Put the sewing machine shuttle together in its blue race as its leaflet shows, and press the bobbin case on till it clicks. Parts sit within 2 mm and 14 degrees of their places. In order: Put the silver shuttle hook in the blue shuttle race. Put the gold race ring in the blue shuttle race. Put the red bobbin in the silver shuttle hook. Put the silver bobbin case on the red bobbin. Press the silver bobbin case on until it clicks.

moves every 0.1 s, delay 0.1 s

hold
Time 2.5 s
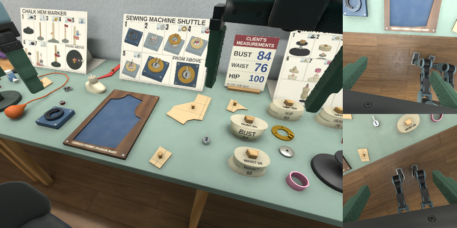C541 R525529294500600500590500456110e583497248 L425538318501600500590499457110e366506274 E526541

Re500504503
Re501511507
Re501514509
hold
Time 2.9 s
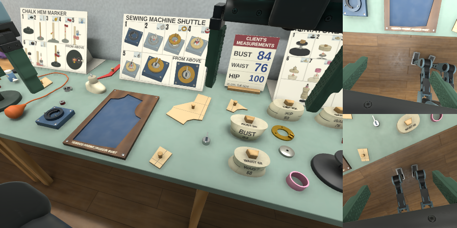C541 R525529294500600500590500456110e583499249 L425538318501600500590499457110e366506274 E526541

hold
Re500503502
hold
hold
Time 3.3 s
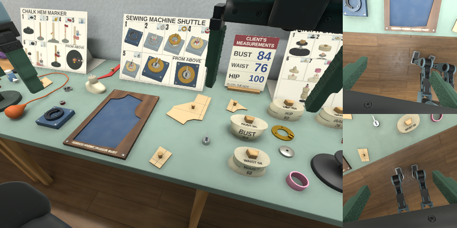C541 R525529294500600500590500456110e583502251 L425538318501600500590499457110e366506274 E526541

B501501499
B509505496
B520511492
B532518487
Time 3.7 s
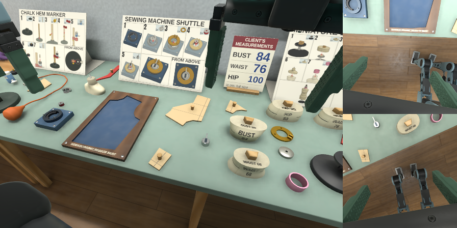C541 R525529294500600501590500457110e583502251 L425538318501600500590499457110e366506274 E526541

B542523482
B549527479
B552528479
B551527479
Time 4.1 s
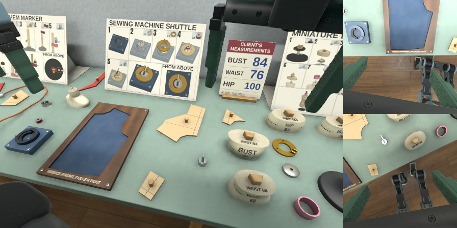C541 R525529294500600500590500456110e583502248 L425538318501600500590499457110e366506270 E526541

B546525481
B538521483
B528516488
B516509493
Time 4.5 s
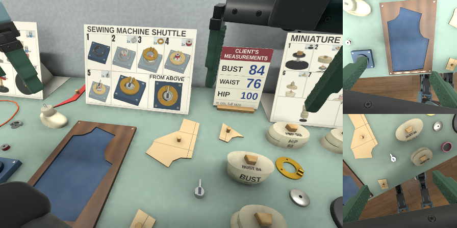C541 R525530294500600500590500456110e583502249 L425539318501600499590499457110e366506271 E526541

hold
hold
hold
hold
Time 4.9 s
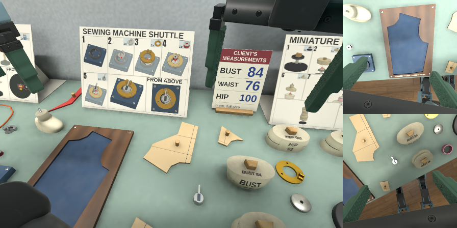C541 R525529294500600500590500456110e583502251 L425538318501600500590499457110e366506274 E526541

hold
hold
hold
hold
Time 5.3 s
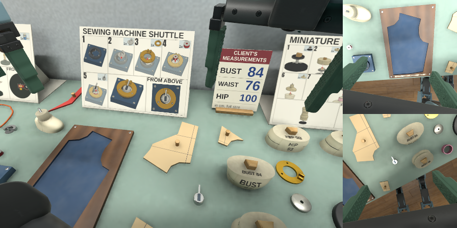C541 R525529294500600500590500456110e583502251 L425538318501600500590499457110e366506274 E526541

E510507
E526518
E535525
E529521
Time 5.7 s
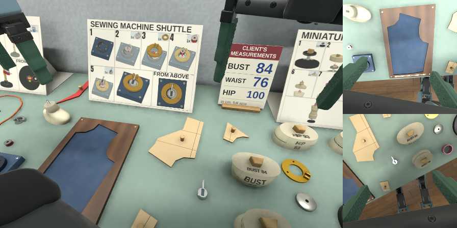C543 R529529293500600500587500451110e584501246 L431537323501600500587499451110e369505282 E529544

hold
hold
hold
hold
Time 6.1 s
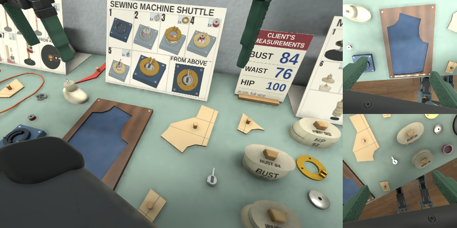C547 R534527291500600500583500444110e585500240 L439536329501600500583499445110e374504293 E534547

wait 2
L489507506500495500496e495503494
L478515513500488500485e490503487
L471519517500478500500e489498480
L468520518501471500490e491498481
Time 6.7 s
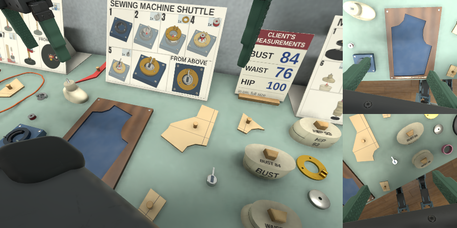C547 R534527291500600500583500444110e585500240 L434540331501600499588499452095e371505290 E534547

L467520518501468500500e491502484
L467520519500467500489
L467521519500467501500
L468521518500468501490
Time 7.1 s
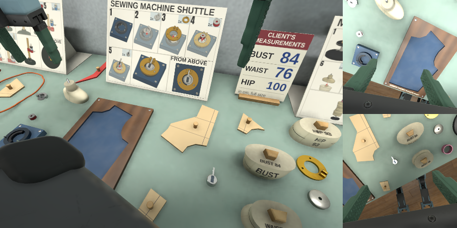C547 R534527291500600500583500444110e586500240 L420549340501600500600499498074e368505283 E534547

L467520519501468501500
L468520519501468501489
L468521519501467500500
L468521518501468500490
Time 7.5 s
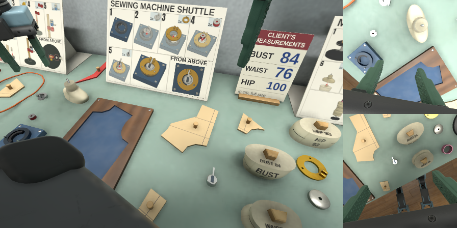C547 R534527291500600500583500444110e585500240 L406558348500600500589500546052e367504281 E534547

L467520518500468501500
L468520519500468501489
L469521519501468500500
L469522518501468500500
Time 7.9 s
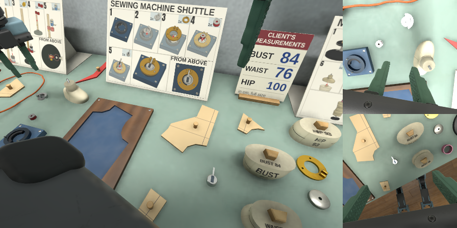C547 R534527291500600500583500444110e585500240 L391567357500600500555500583031e368505283 E534547

L470524518501468501500
L471526517501468501500
L475530514500468500500
L481533511500470500500
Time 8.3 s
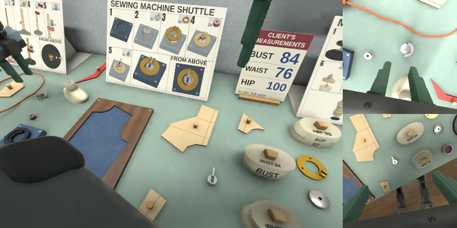C547 R534527291500600500583500444110e585500240 L378578365500600500508500600031e368509289 E534547

L490531507501477500500
L497524502501487501500
L500514499500494501500
hold
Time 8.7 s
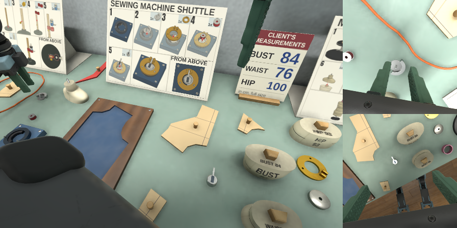C547 R534527291500600500583500444110e586500240 L373592368500600500473500596031e369515293 E534547

hold
hold
L508508501501500499488
L515516501
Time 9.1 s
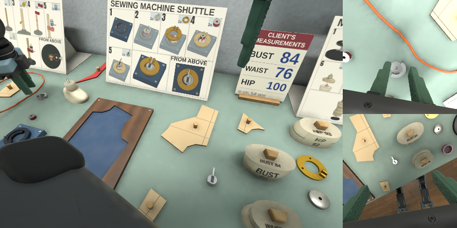C547 R534527291500600500583500444110e585500240 L373593368500600500472500596031e369515294 E534547

L512517500
L505513500
hold
L500502500
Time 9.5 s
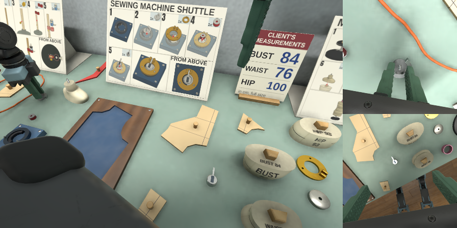C547 R534527291500600500583500444110e585500240 L377599368500600500472500596019e369518295 E534547

L500500500500500500480
hold
hold
hold
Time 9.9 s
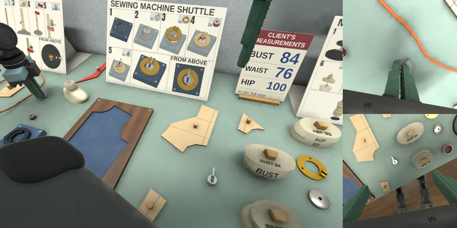C547 R534527291500600500583500444110e585500240 L377600368500600500472500596004e369518295 E534547

hold
hold
L500485500500506500500
L500470500500513500500
L501462495500521500500
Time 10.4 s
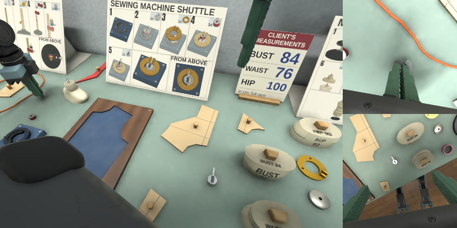C547 R534527291500600500583500444110e586500240 L377595368500600500478500598003e369517294 E534547

L503463488499529500500
L505468478499532500500
L508477468499532500500
L509486462499532500500
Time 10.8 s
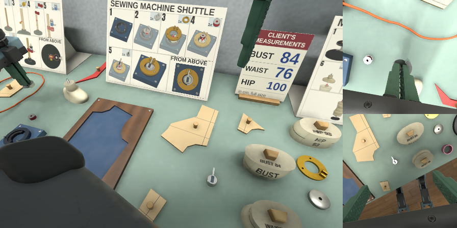C547 R534527291500600500583500444110e585500240 L379580361500600501522499598004e368509287 E534547

L509493459499533500500
L510498457499533500500
L510500457499532499500
L510501457499532499500
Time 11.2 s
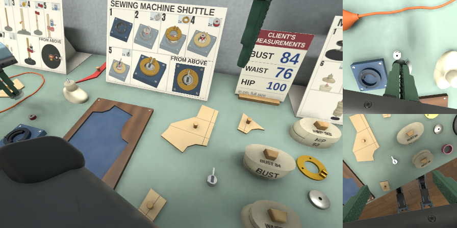C547 R534527291500600500583500444110e585500240 L383577343500600501566500575004e365502272 E534547

L510503458499533500500
L511507459499533500500
L510511462499531500500
L506516475500523499500
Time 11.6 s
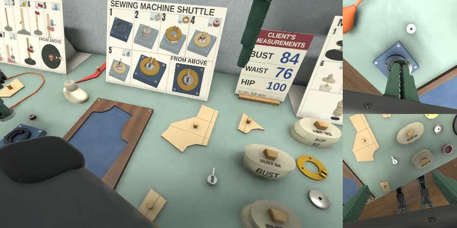C547 R534527291500600500583500444110e585500240 L387579324499600500594500534004e364500256 E534547

L503519488500514499500
L501513496499506500500
hold
hold
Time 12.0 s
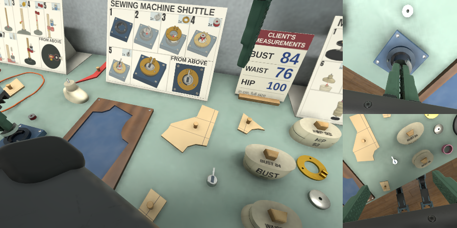C547 R534527291500600500583500444110e586500240 L388585319500600500599500516003e363501252 E534547

hold
L501507500
L502514499e497506504
L502513499
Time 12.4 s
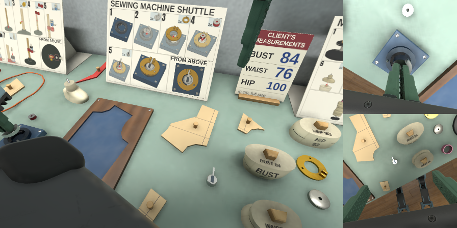C547 R534527291500600500583500444110e585500240 L388587319500600500599500516003e362502252 E534547

L501508500
L500504500
hold
hold
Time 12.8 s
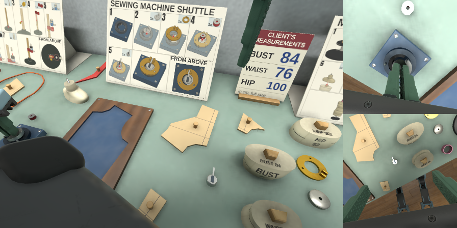C547 R534527291500600500583500444110e585500240 L389591319500600500599500516003e362503254 E534547

L500500500
L499501500
L499503500
L500504500
L500505500
L500505500
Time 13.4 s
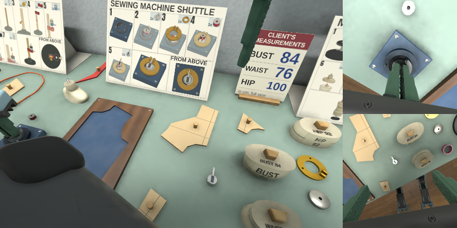C547 R534527291500600500583500444110e585500240 L389592319500600500599500516003e362503254 E534547

L500505500
L500504500
L500503500
hold
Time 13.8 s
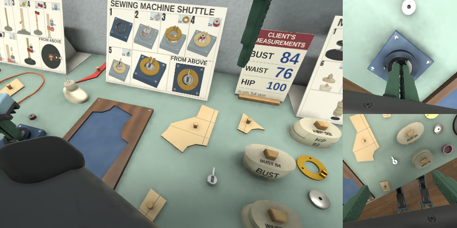C547 R534527291500600500583500444110e585500240 L389594319500600500599500516003e361504255 E534547

hold
L500500500500500500510
hold
hold
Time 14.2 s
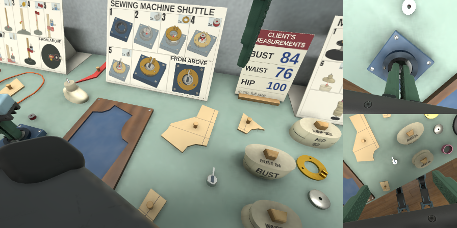C547 R534527291500600500583500444110e585500240 L389594319500600500599500516012e361504256 E534547

hold
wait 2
R510510502500501500500 L500488500
R522520503500503500495 L501476501
R532528504500506500500 L505468505
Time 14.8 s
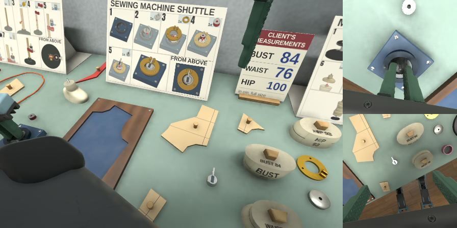C547 R536529291500600500583500444110e587501240 L389592319500600500599500516014e362503255 E534547

R535531505500508500493 L510466510
R536533506500509500500 L516471517
R537533505500509500497 L521479521e500503523
R537533505500509500500 L518488519
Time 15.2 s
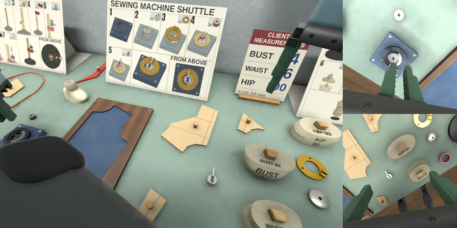C547 R551542294500600500576500435101e597510236 L393578323500600500599500516014e363501255 E534547

R537533505500509500496e518517488 L513493514
R536533505500509500500e516516488 L507497507
R537533505500509499496 L503500502
R537534505500509499500
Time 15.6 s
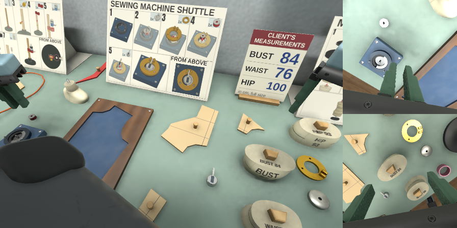C547 R567557296499600500566501425094e605518230 L399575329500600500599500516014e363502263 E534547

R536534505500508500500
R535536505500509500500
R532537505500509500500
R526539504500509500500
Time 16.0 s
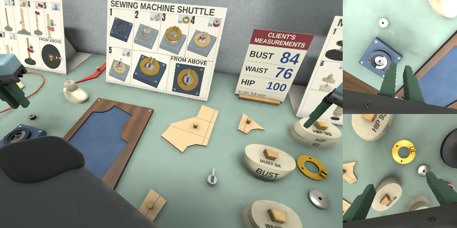C547 R583573298500600500555500417090e610527227 L399574329500600500599500516014e363502263 E534547

R519540503500508499500
R510534501501505499500
R503525500501503500500e502509498
R500514500
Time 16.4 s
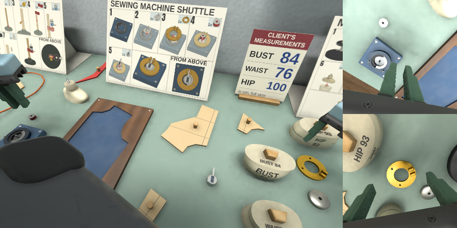C547 R592589299500600500546500411090e612535225 L399574329500600500599500516014e363502263 E534547

hold
hold
hold
R497507497500500500493
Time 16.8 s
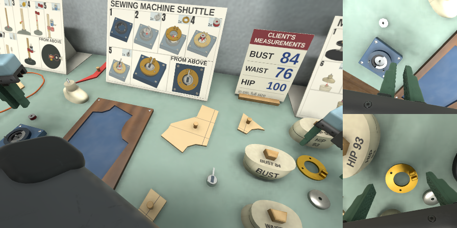C547 R592593300500600500544500410090e613536225 L399574329500600500599500516014e363502263 E534547

R494514495500500500489
R495516496
R497515499
R498512500
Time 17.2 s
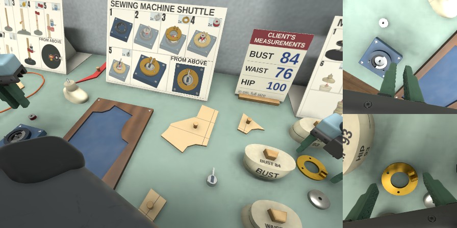C547 R590598298500600500544500410079e613539224 L399574329500600500599500516014e363502263 E534547

R499508500
R500504500
R500502500
hold
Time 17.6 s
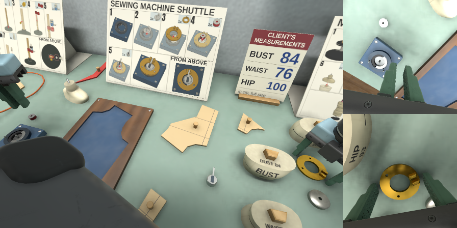C547 R590602298500600500544500410079e613541225 L399574329500600500599500516014e363502263 E534547

R500500500500500500460
R500500500500500500460
R500500500500500500460
R500500500500500500490
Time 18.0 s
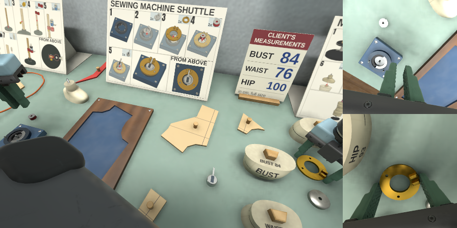C547 R590602298500600500544500410067e613541225 L399575329500600500599500516014e363502263 E534547

R500500500500500500490
R500500500500500500490
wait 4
R500487500500495500500
R500475500500488500500
R500470500500479499500
R499471499499472500500
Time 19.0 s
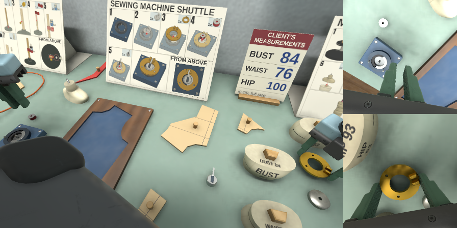C547 R590596298500600500552500415067e613538224 L399574329500600500599500516014e363502263 E534547

R497471497499469500500
R496472494500469500500
R493475489500469500500
R490478486500469500500e503489493
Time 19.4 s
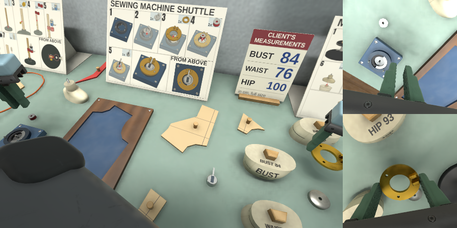C547 R589584296500600500584500446067e613533223 L399575329500600500599500516014e363502263 E534547

R487484482499468500500e504489490
R485489479499470500500
R486493480500478500500
R488497483500486501500 L500500500
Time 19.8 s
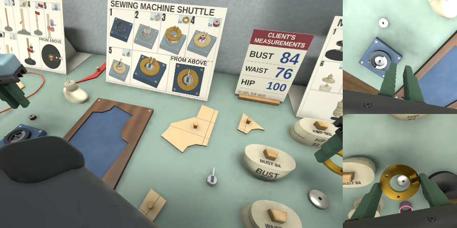C547 R583577289501600500600499491067e615529219 L399575329500600500599500516014e363502263 E534547

R492499490500493501500
R497500497499498500500
R500500500
R500500500500500500500
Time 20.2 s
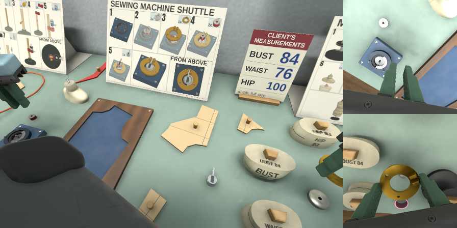C547 R580576284500600500600500505067e616529217 L399575330500600500599500516014e363502263 E534547

hold
hold
B499502505
B498506513
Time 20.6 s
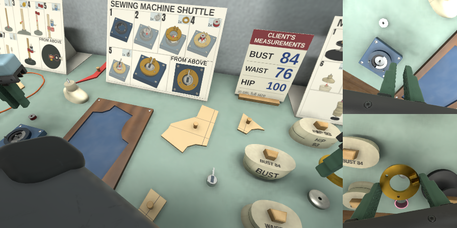C547 R580576284500600500600500505067e616529217 L399574330500600500599500516014e363502263 E534547

B497510522
R499499501 B496515531
B495519540
B494522547
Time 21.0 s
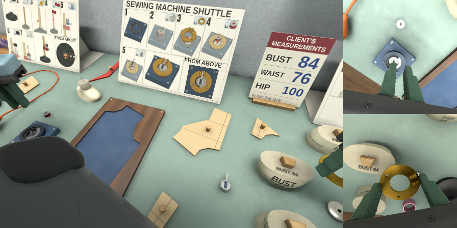C547 R580576284500600500600500505067e616529217 L399574329500600500599500516014e363502263 E534547

B493525554
B492528560
B491531566
B490533570
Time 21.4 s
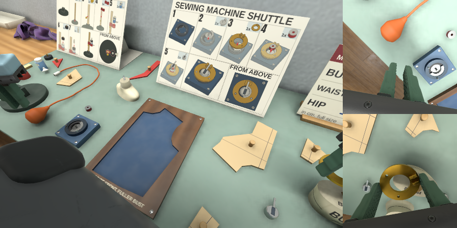C547 R580576284500600500600500505067e616529217 L399574329500600500599500516014e363502263 E534547

B490535575
B489535576
B489536578
B489536578
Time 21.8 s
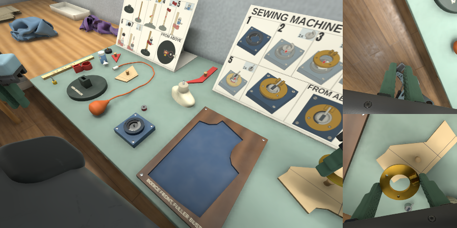C547 R580576284500600500600500505067e616529217 L399575329500600500599500516014e363502263 E534547

B489536578
B489535576
R500499499 B490534572
B490532569
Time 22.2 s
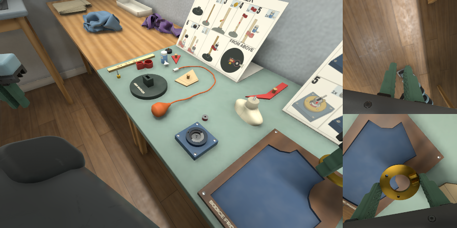C547 R580576284500600499600500505067e616529217 L399575329500600500599500516014e363502263 E534547

B491530564
B492527558
B494524551
B495521544
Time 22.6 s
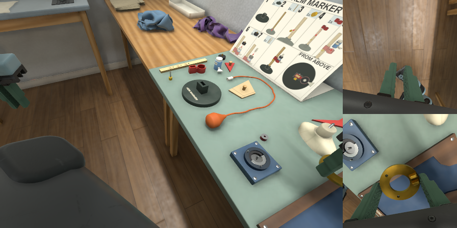C547 R580576284500600500600500505067e616529217 L399575330501600500599500516014e363502263 E534547

B495517537
B496513528
B498509519
B499504510
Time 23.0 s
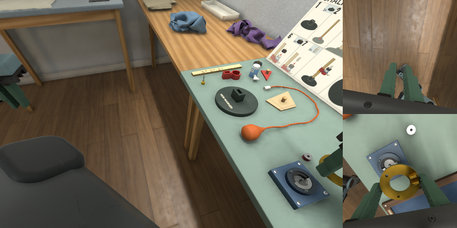C547 R580576284500600500600500505067e617529217 L399575330501600500599499516014e363502263 E534547

hold
hold
hold
hold
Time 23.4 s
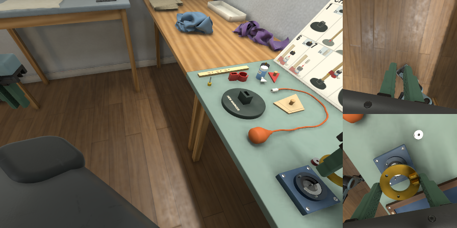C547 R580576284500600500600500505067e616529217 L399574330500600500599500516014e363502263 E534547

hold
hold
hold
R495513502500499500500
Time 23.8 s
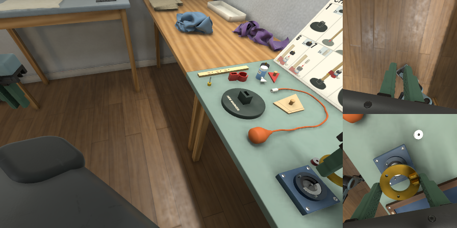C547 R580576284500600500600500505067e616529217 L399575330500600500599500516014e363502263 E534547

R491527504
R494531503500499500500
R498525502501499500500
R500514500
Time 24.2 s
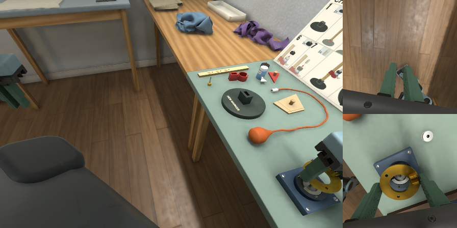C547 R577586285500600500600500506067e616534219 L399575329500600500599500516014e363502263 E534547

R500505499
hold
hold
R500501498
R501504496
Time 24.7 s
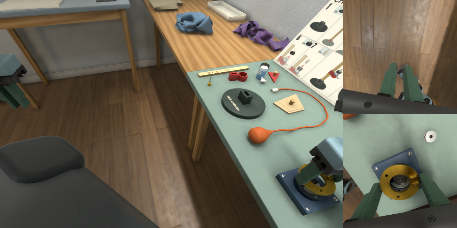C547 R577589285500600500600500507067e616536218 L399575330500600500599500516014e363502263 E534547

R501505497
R500504499
hold
hold
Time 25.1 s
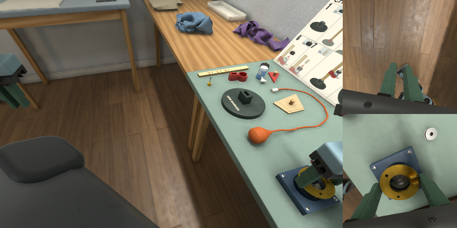C547 R577591284500600500600500507067e617537217 L399574330500600500599500516014e363502263 E534547

R500500500
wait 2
R500501500500501500500
R500503499
R500504499
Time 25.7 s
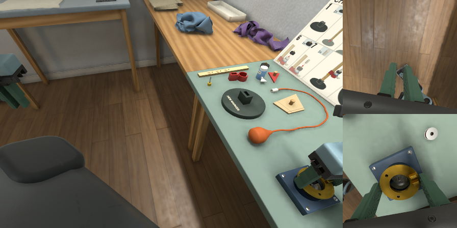C547 R577591284500600500600500506067e617537217 L399575330500600500599500516014e363502263 E534547

R500503500
R500503500
R500504500
R500504500
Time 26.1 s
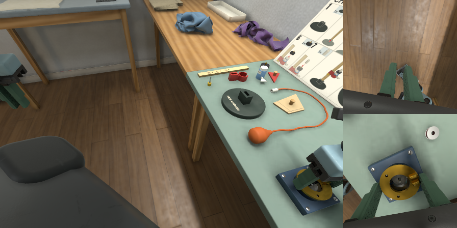C547 R577593284500600500600500506067e617538217 L399575330500600500599500516014e363502263 E534547

R500503500
R500502500
hold
hold
R500501500500500500510
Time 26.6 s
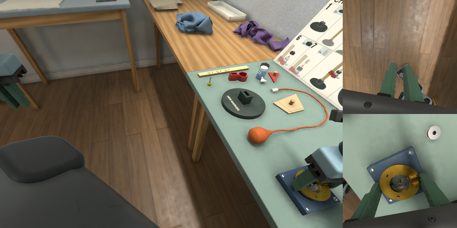C547 R578594284500600500600500506067e617539217 L399575330500600500599500516014e363502263 E534547

hold
hold
hold
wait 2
R500484501500505500496
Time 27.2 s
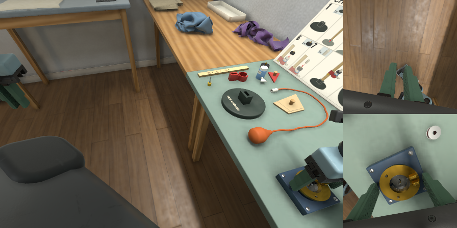C547 R578595284500600500600500506077e617539217 L399575330500600500599500516014e363502263 E534547

R502469503500511500483e498481502
R512465513500520500500
R523472524500527500484
R532485532499531500500
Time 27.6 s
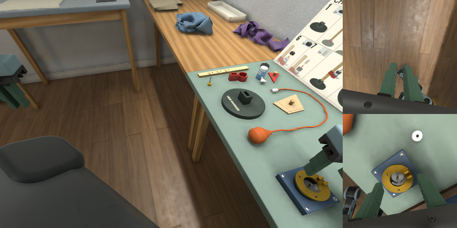C547 R581583288500600501599500483053e616533218 L399575330500600500599500516014e363502263 E534547

R534501535499532500495
R529520530500531500500
R521534522501529499500
R511535511500521499500
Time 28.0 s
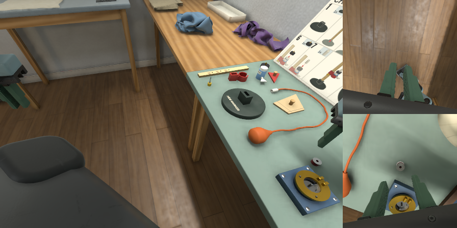C547 R594586302499600499580500440042e612533226 L399575330500600500599500516014e363502263 E534547

R503528504500512500500
R500516500501505499500
R500506499
hold
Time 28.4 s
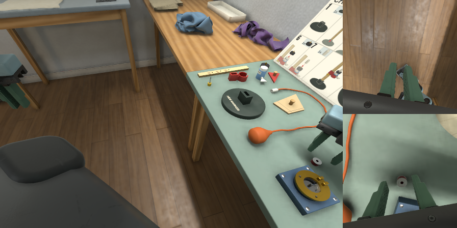C547 R596596304500600500569500427042e611539228 L399575330500600500599500516014e363502263 E534547

hold
R498506497500500500489
R496511494
R497512495
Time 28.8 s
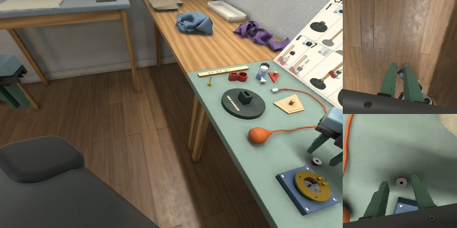C547 R595597303500600500569500427032e611540227 L399575330500600500599500516014e363502263 E534547

R498509498
R499505500
hold
R500500500
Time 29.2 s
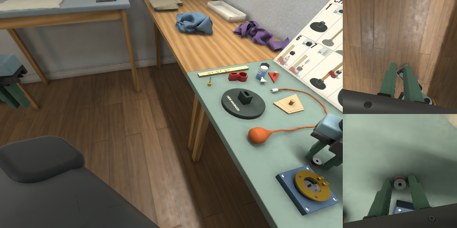C547 R595601302500600500569500427031e612542227 L399575330500600500599500516014e363502263 E534547

R500500500500500501469
hold
hold
hold
hold
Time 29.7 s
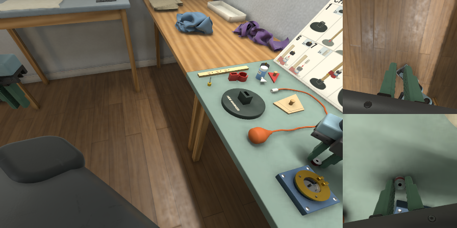C547 R595601302499600500569500427019e612542227 L399575330500600500599500516014e363502263 E534547

hold
R500487500500501500500e501490498
R500473500500504500500
R498462498500509499500
R495459495500513500500
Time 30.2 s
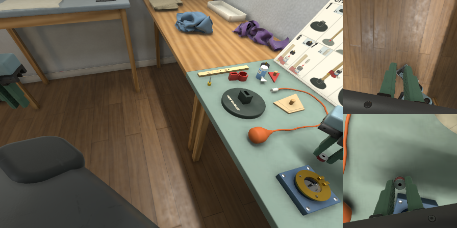C547 R595592302500600500565500424019e612538226 L399574329500600500599500516014e363502263 E534547

R488462487500514500500
R480471479500514500500
R473484473500514500500
R471499469499515500500
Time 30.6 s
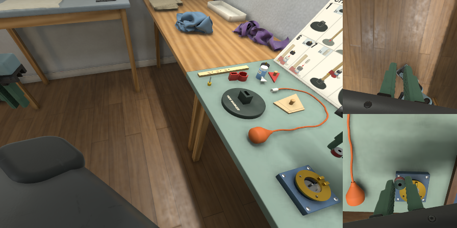C547 R588577295500600501547501412019e613530223 L399574329500600500599500516014e363502263 E534547

R474515473500514500500e507502487
R480525480500513501500e505508492
R490526490499509501500e502510498
R497522497500505500500
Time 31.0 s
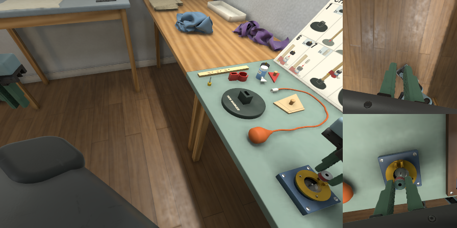C547 R578585284500600500528500404019e616531217 L399574329500600500599500516014e363502263 E534547

R499513500
hold
hold
hold
hold
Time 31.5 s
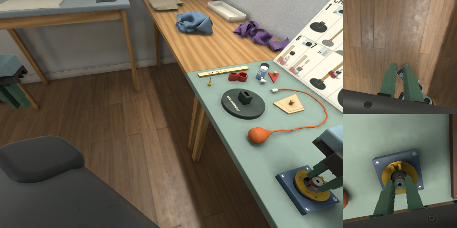C547 R577590284500600501526500403019e617534217 L399575330500600500599500516014e363502263 E534547

R500503500
R500506501
R500507501
R500505501
R500505500
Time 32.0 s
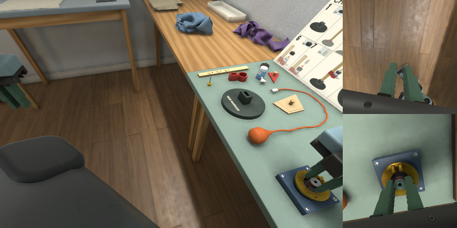C547 R577592284500600501526500403019e617535218 L399575330500600500599500516014e363502263 E534547

R500505499
hold
hold
R500500500
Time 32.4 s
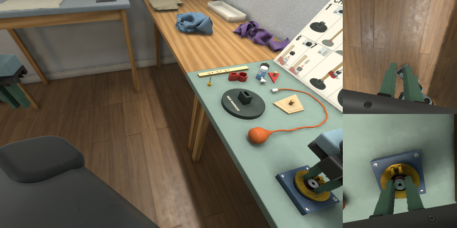C547 R577594284500600501526501403019e617536218 L399575330500600500599500516014e363502263 E534547

hold
R500500500500500500510
R500500500500500500508
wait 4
R501485499
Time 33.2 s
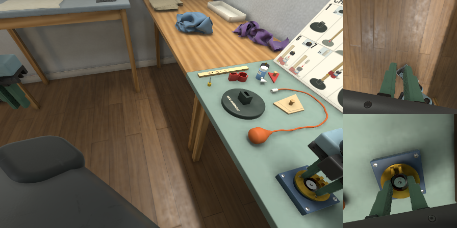C547 R577594284500600501526501403027e617536218 L399575330500600500599500516014e363502263 E534547

R503470495500500500503
R511469481
R520476466500500500505
R525486458
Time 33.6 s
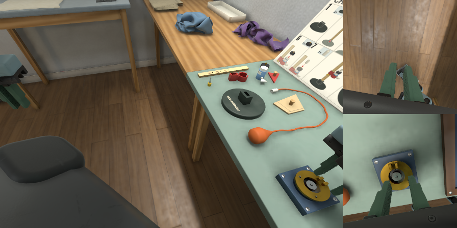C547 R580584280501600501526501403030e618532213 L399575330500600500599500516014e363502263 E534547

R526494455499501500500e513498449 Le501500500
R527498453e510500446
R527499453499500500504e506504445
R527500453e503506443
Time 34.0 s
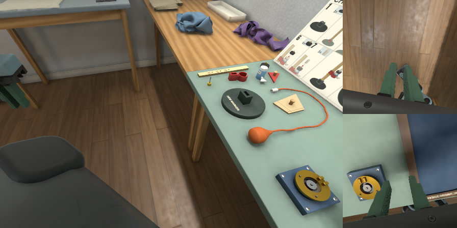C547 R591580261500600501525501403032e624531191 L399575329500600500599500516014e363502263 E534547

R526500453
R525500454
R524501452499501500504
R523500452
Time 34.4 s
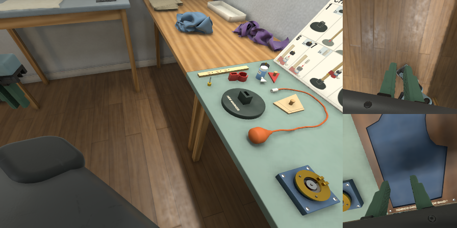C547 R602580240500600501525501403036e623534166 L399575330500600500599500516014e363502263 E534547

R521500451
R519500450
R518500449499501500504
R515500449
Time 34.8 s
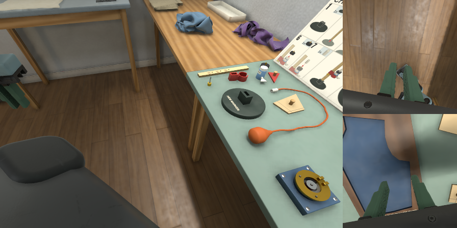C547 R612580218500600501525501403040e615538142 L399575330500600500599500516014e363502263 E534547

R513500448e468513458 Le500500500
R511499448
R510500448e463506463
R508501448e458492465 Le501498501
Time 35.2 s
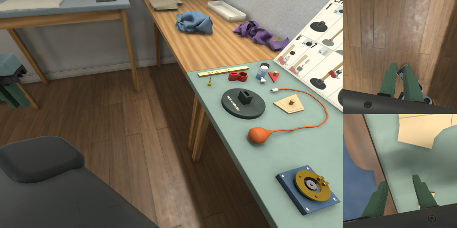C547 R618580195500600501524501403044e600544122 L399575330500600500599500516014e363502263 E534547

R507501447499501501500e456482468
R507502447e455479472
R508505449e457485477
R507516454e464497483
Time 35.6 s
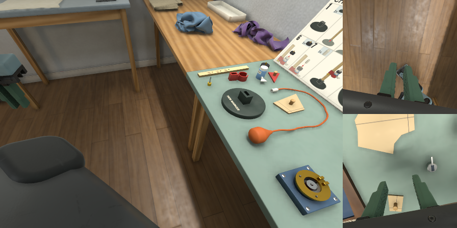C547 R621580172499600500523501403044e581538108 L399575329500600500599500516014e363502263 E534547

R505526463e473504489
R503529479e483504493
R500525493e494502498
R500514500e500502500
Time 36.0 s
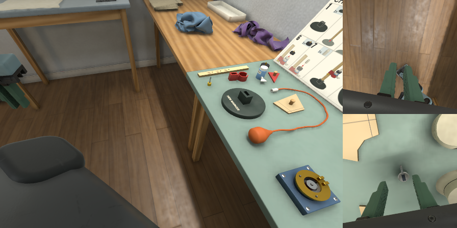C547 R624590156499600500523501403044e568538103 L399574329500600500599500516014e363502263 E534547

R500505501
hold
hold
R495508496500500499492
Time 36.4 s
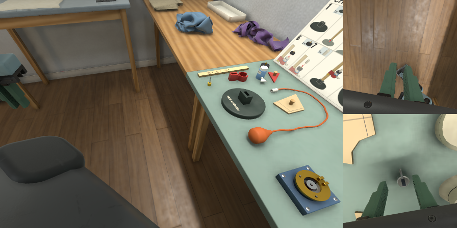C547 R624594156499600500523500403044e568538102 L399574330500600500599500516014e363502263 E534547

R492515494
R494514496
R498511498
R500506500
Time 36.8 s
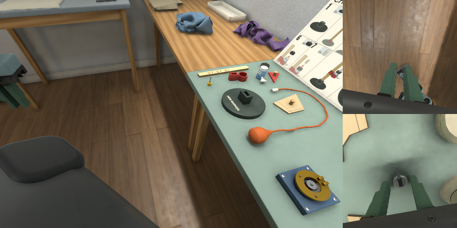C547 R621599154500600500523500403036e565538102 L399575330500600500599500516014e363502263 E534547

R500502500
hold
R500500500500500500464
hold
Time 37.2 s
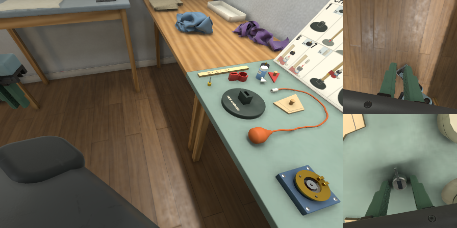C547 R621600154500600500523500403036e565539101 L399575330500600500599500516014e363502263 E534547

hold
hold
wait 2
R500485500e499500500
R500469501e501499501
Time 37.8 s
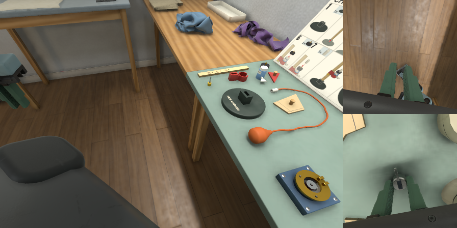C547 R621600154500600500523500403024e565538101 L399575330500600500599500516014e363502263 E534547

R499459508e506495502
R499457517e516492506
R497466531e526492510
R496477543e536495515
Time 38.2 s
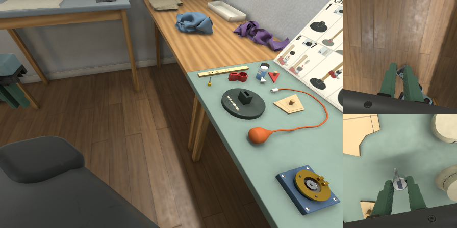C547 R621584158501600500523500403024e568537102 L399575330500600500599500516014e363502263 E534547

R496488550e542499519
R496496552500499500500
R495500552
R494500552
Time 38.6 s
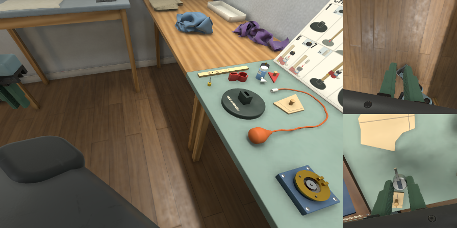C547 R619578179500600499524499403024e585535111 L399575330500600500599500516014e363502263 E534547

R493500552
R492500551
R490501551
R487501550
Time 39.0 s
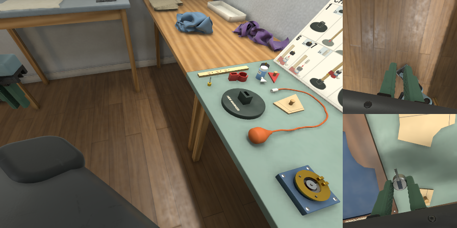C547 R616577201500600499524499403024e604536127 L399575330500600500599500516014e363502263 E534547

R485500550501499500500
R483500549
R481500548
R480500548e518504555
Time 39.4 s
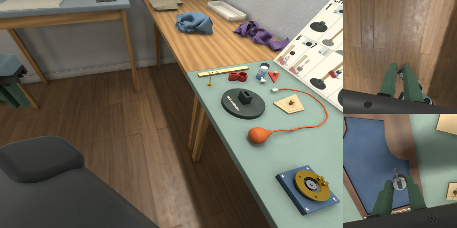C547 R610578223500600500525500403024e618540149 L399575330500600500599500516014e363502263 E534547

R478500548
R477500547
R475501545
R474501544
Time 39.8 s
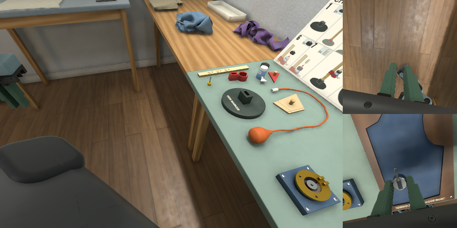C547 R600577245500600499525499403024e625541174 L399574329500600500599500516014e363501263 E534547

R474500545
R474500545e493492550
R474502544501499500500e490486546
R475505544e487492545
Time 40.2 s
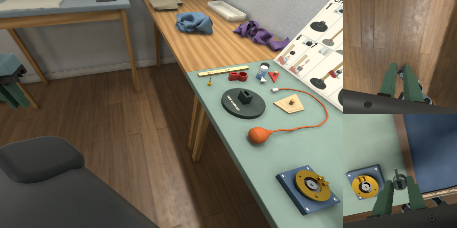C547 R588578265500600499525499403024e623541199 L399574329500600500599500516014e363502263 E534547

R477514541
R480521535
R489525520
R497524506
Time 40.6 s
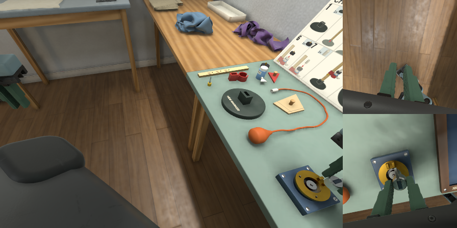C547 R578583282500600499525499403024e617541217 L399575330500600500599500516014e363502263 E534547

R500515500
R501506499
R500503500
R500503500
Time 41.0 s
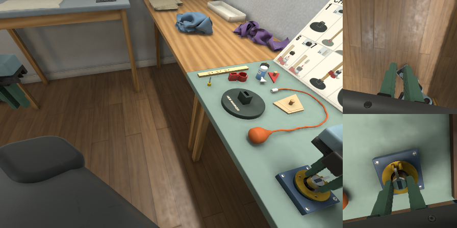C547 R577590284500600500525500403024e616545218 L399575330500600500599500516014e363502263 E534547

hold
hold
hold
R500501500
R500502500
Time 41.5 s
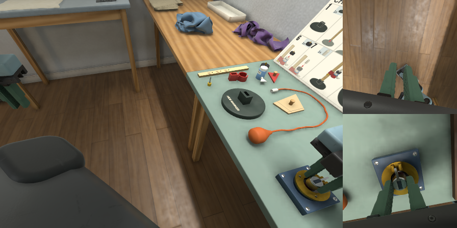C547 R577591284500600500525500403024e616545218 L399575330500600500599500516014e363502263 E534547

R500503499
R501503499
R501503500
R500503500
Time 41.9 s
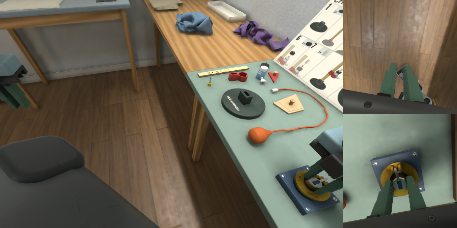C547 R577592284500600500525500403024e616546218 L399575330500600500599500516014e363502263 E534547

R499503500
R500503500
hold
hold
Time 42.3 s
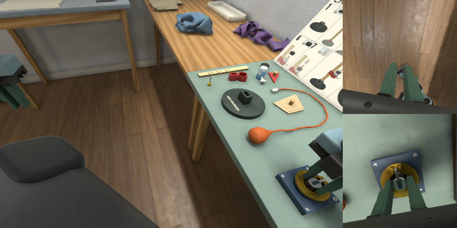C547 R578593284500600500525500403024e616546218 L399575330500600500599500516014e363502263 E534547

R500495500
R500487500
R500483500
R499486500
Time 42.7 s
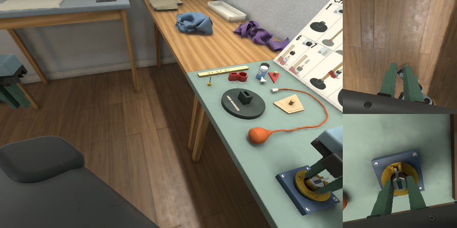C547 R577590284500600500525500403024e616545218 L399575330500600500599500516014e363502263 E534547

R499492500
hold
hold
R501506501
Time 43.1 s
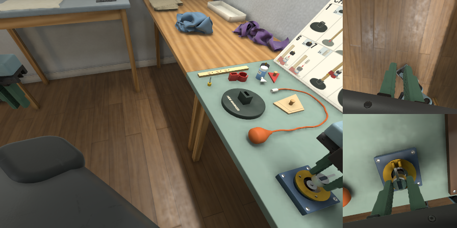C547 R577586284500600500525500403024e616543218 L399575330500600500599500516014e363502263 E534547

R501511501
R500510500
R500505500
R500503500
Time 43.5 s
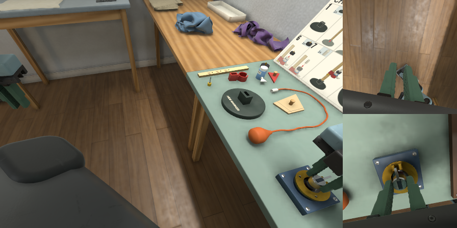C547 R577590284500600500525500403024e616545218 L399575330500600500599500516014e363502263 E534547

R500502500
hold
hold
R500501500
R499502500
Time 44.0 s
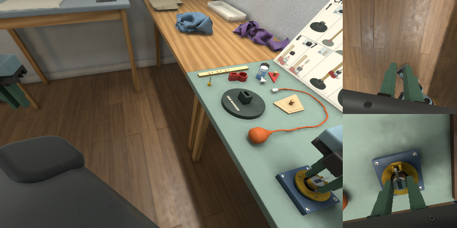C547 R577591284500600500525500403024e616545218 L399575330500600500599500516014e363502263 E534547

R499502500
R500502500
R500503500
R500503500
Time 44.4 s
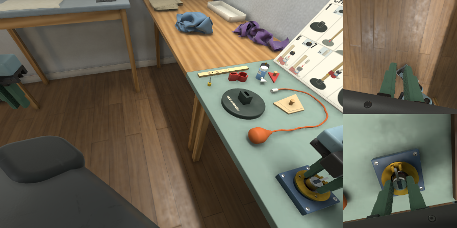C547 R577591284500600500525500403024e616546218 L399575330500600500599500516014e363502263 E534547

R500503500
R500504500
R500503500
R500502500
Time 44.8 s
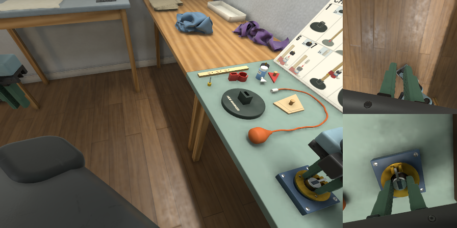C547 R577593284500600500525500403024e616547218 L399575330500600500599500516014e363502263 E534547

hold
hold
hold
R500500500500500500510
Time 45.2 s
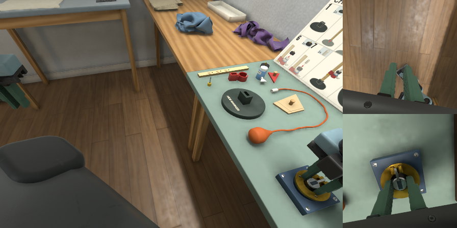C547 R577593284500600500525500403024e616547218 L399575330500600500599500516014e363502263 E534547

R500500500500500500508
hold
hold
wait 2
R500498500
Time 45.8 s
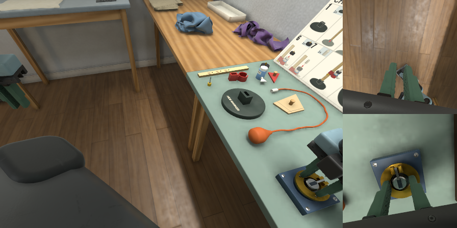C547 R577593284500600500525500403032e616547218 L399575330500600500599500516014e363502263 E534547

R500495500
R500494499
R499494499
hold
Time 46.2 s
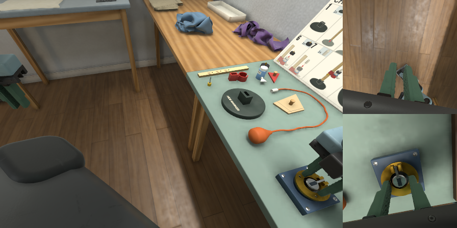C547 R577592284500600500525500403032e616546218 L399575330500600500599500516014e363502263 E534547

hold
R500500500500500501468
hold
hold
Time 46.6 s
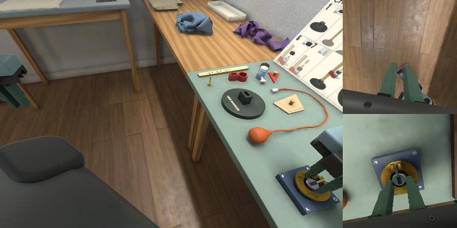C547 R577591284499600500525500403015e616546218 L399575330500600500599500516014e363502263 E534547

hold
R500501500
R500503500
R500505500
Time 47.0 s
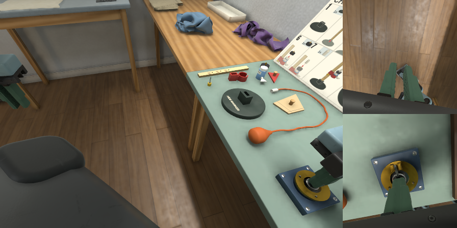C547 R577591284499600500525500403000e616546218 L399575330500600500599500516014e363502263 E534547

R500506500
R500506500
R500507500
R500509500
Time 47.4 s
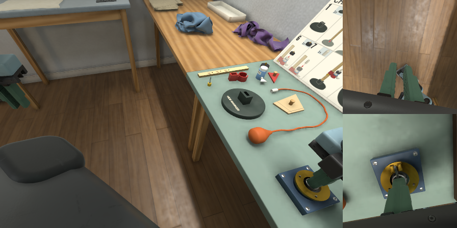C547 R577593284500600500525500403000e616547218 L399575330500600500599500516014e364502263 E534547

R500511500
R500511499
hold
hold
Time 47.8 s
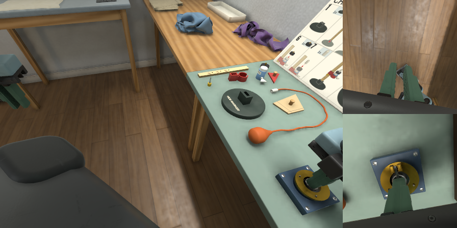C547 R577593284500600501525501403000e617547218 L399575330500600500599500516014e364502263 E534547

hold
R501497500499500500515e500494501
R501481499499500500540
R499465494500500500540
R496459487500500500540
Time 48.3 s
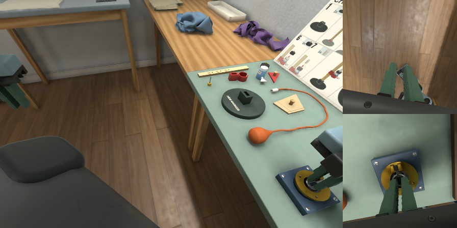C547 R577589284500600500525500403015e616544218 L399575329500600500599500516014e363502263 E534547

R495467484500500500540
R495479485500500500532e504484491
R497491491e501487496
hold
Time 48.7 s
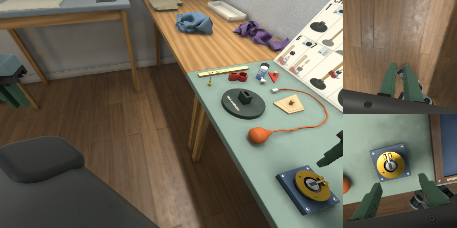C547 R575575278500600501525501403072e618537215 L399574329500600500599500516014e363502263 E534547

hold
R500500500
hold
R500500500
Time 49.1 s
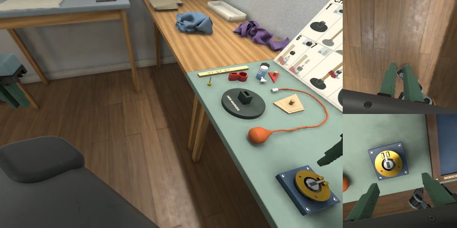C547 R575575277500600500525500403075e618535214 L399575330500600500599500516014e363502263 E534547

hold
hold
hold
hold
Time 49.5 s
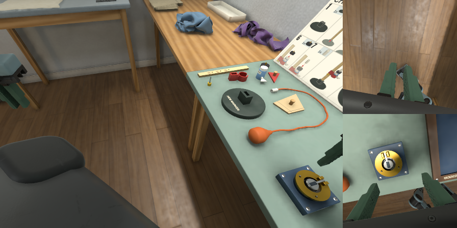C547 R575575277500600500525500403075e618535215 L399575330500600500599500516014e363502263 E534547

hold
hold
hold
hold
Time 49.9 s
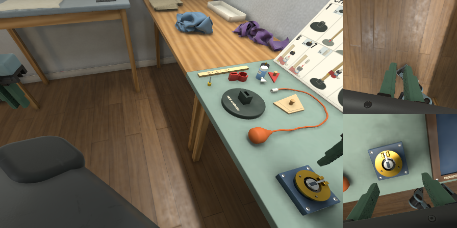C547 R575575277500600500525500403075e618535215 L399575330500600500599500516014e363502263 E534547

done
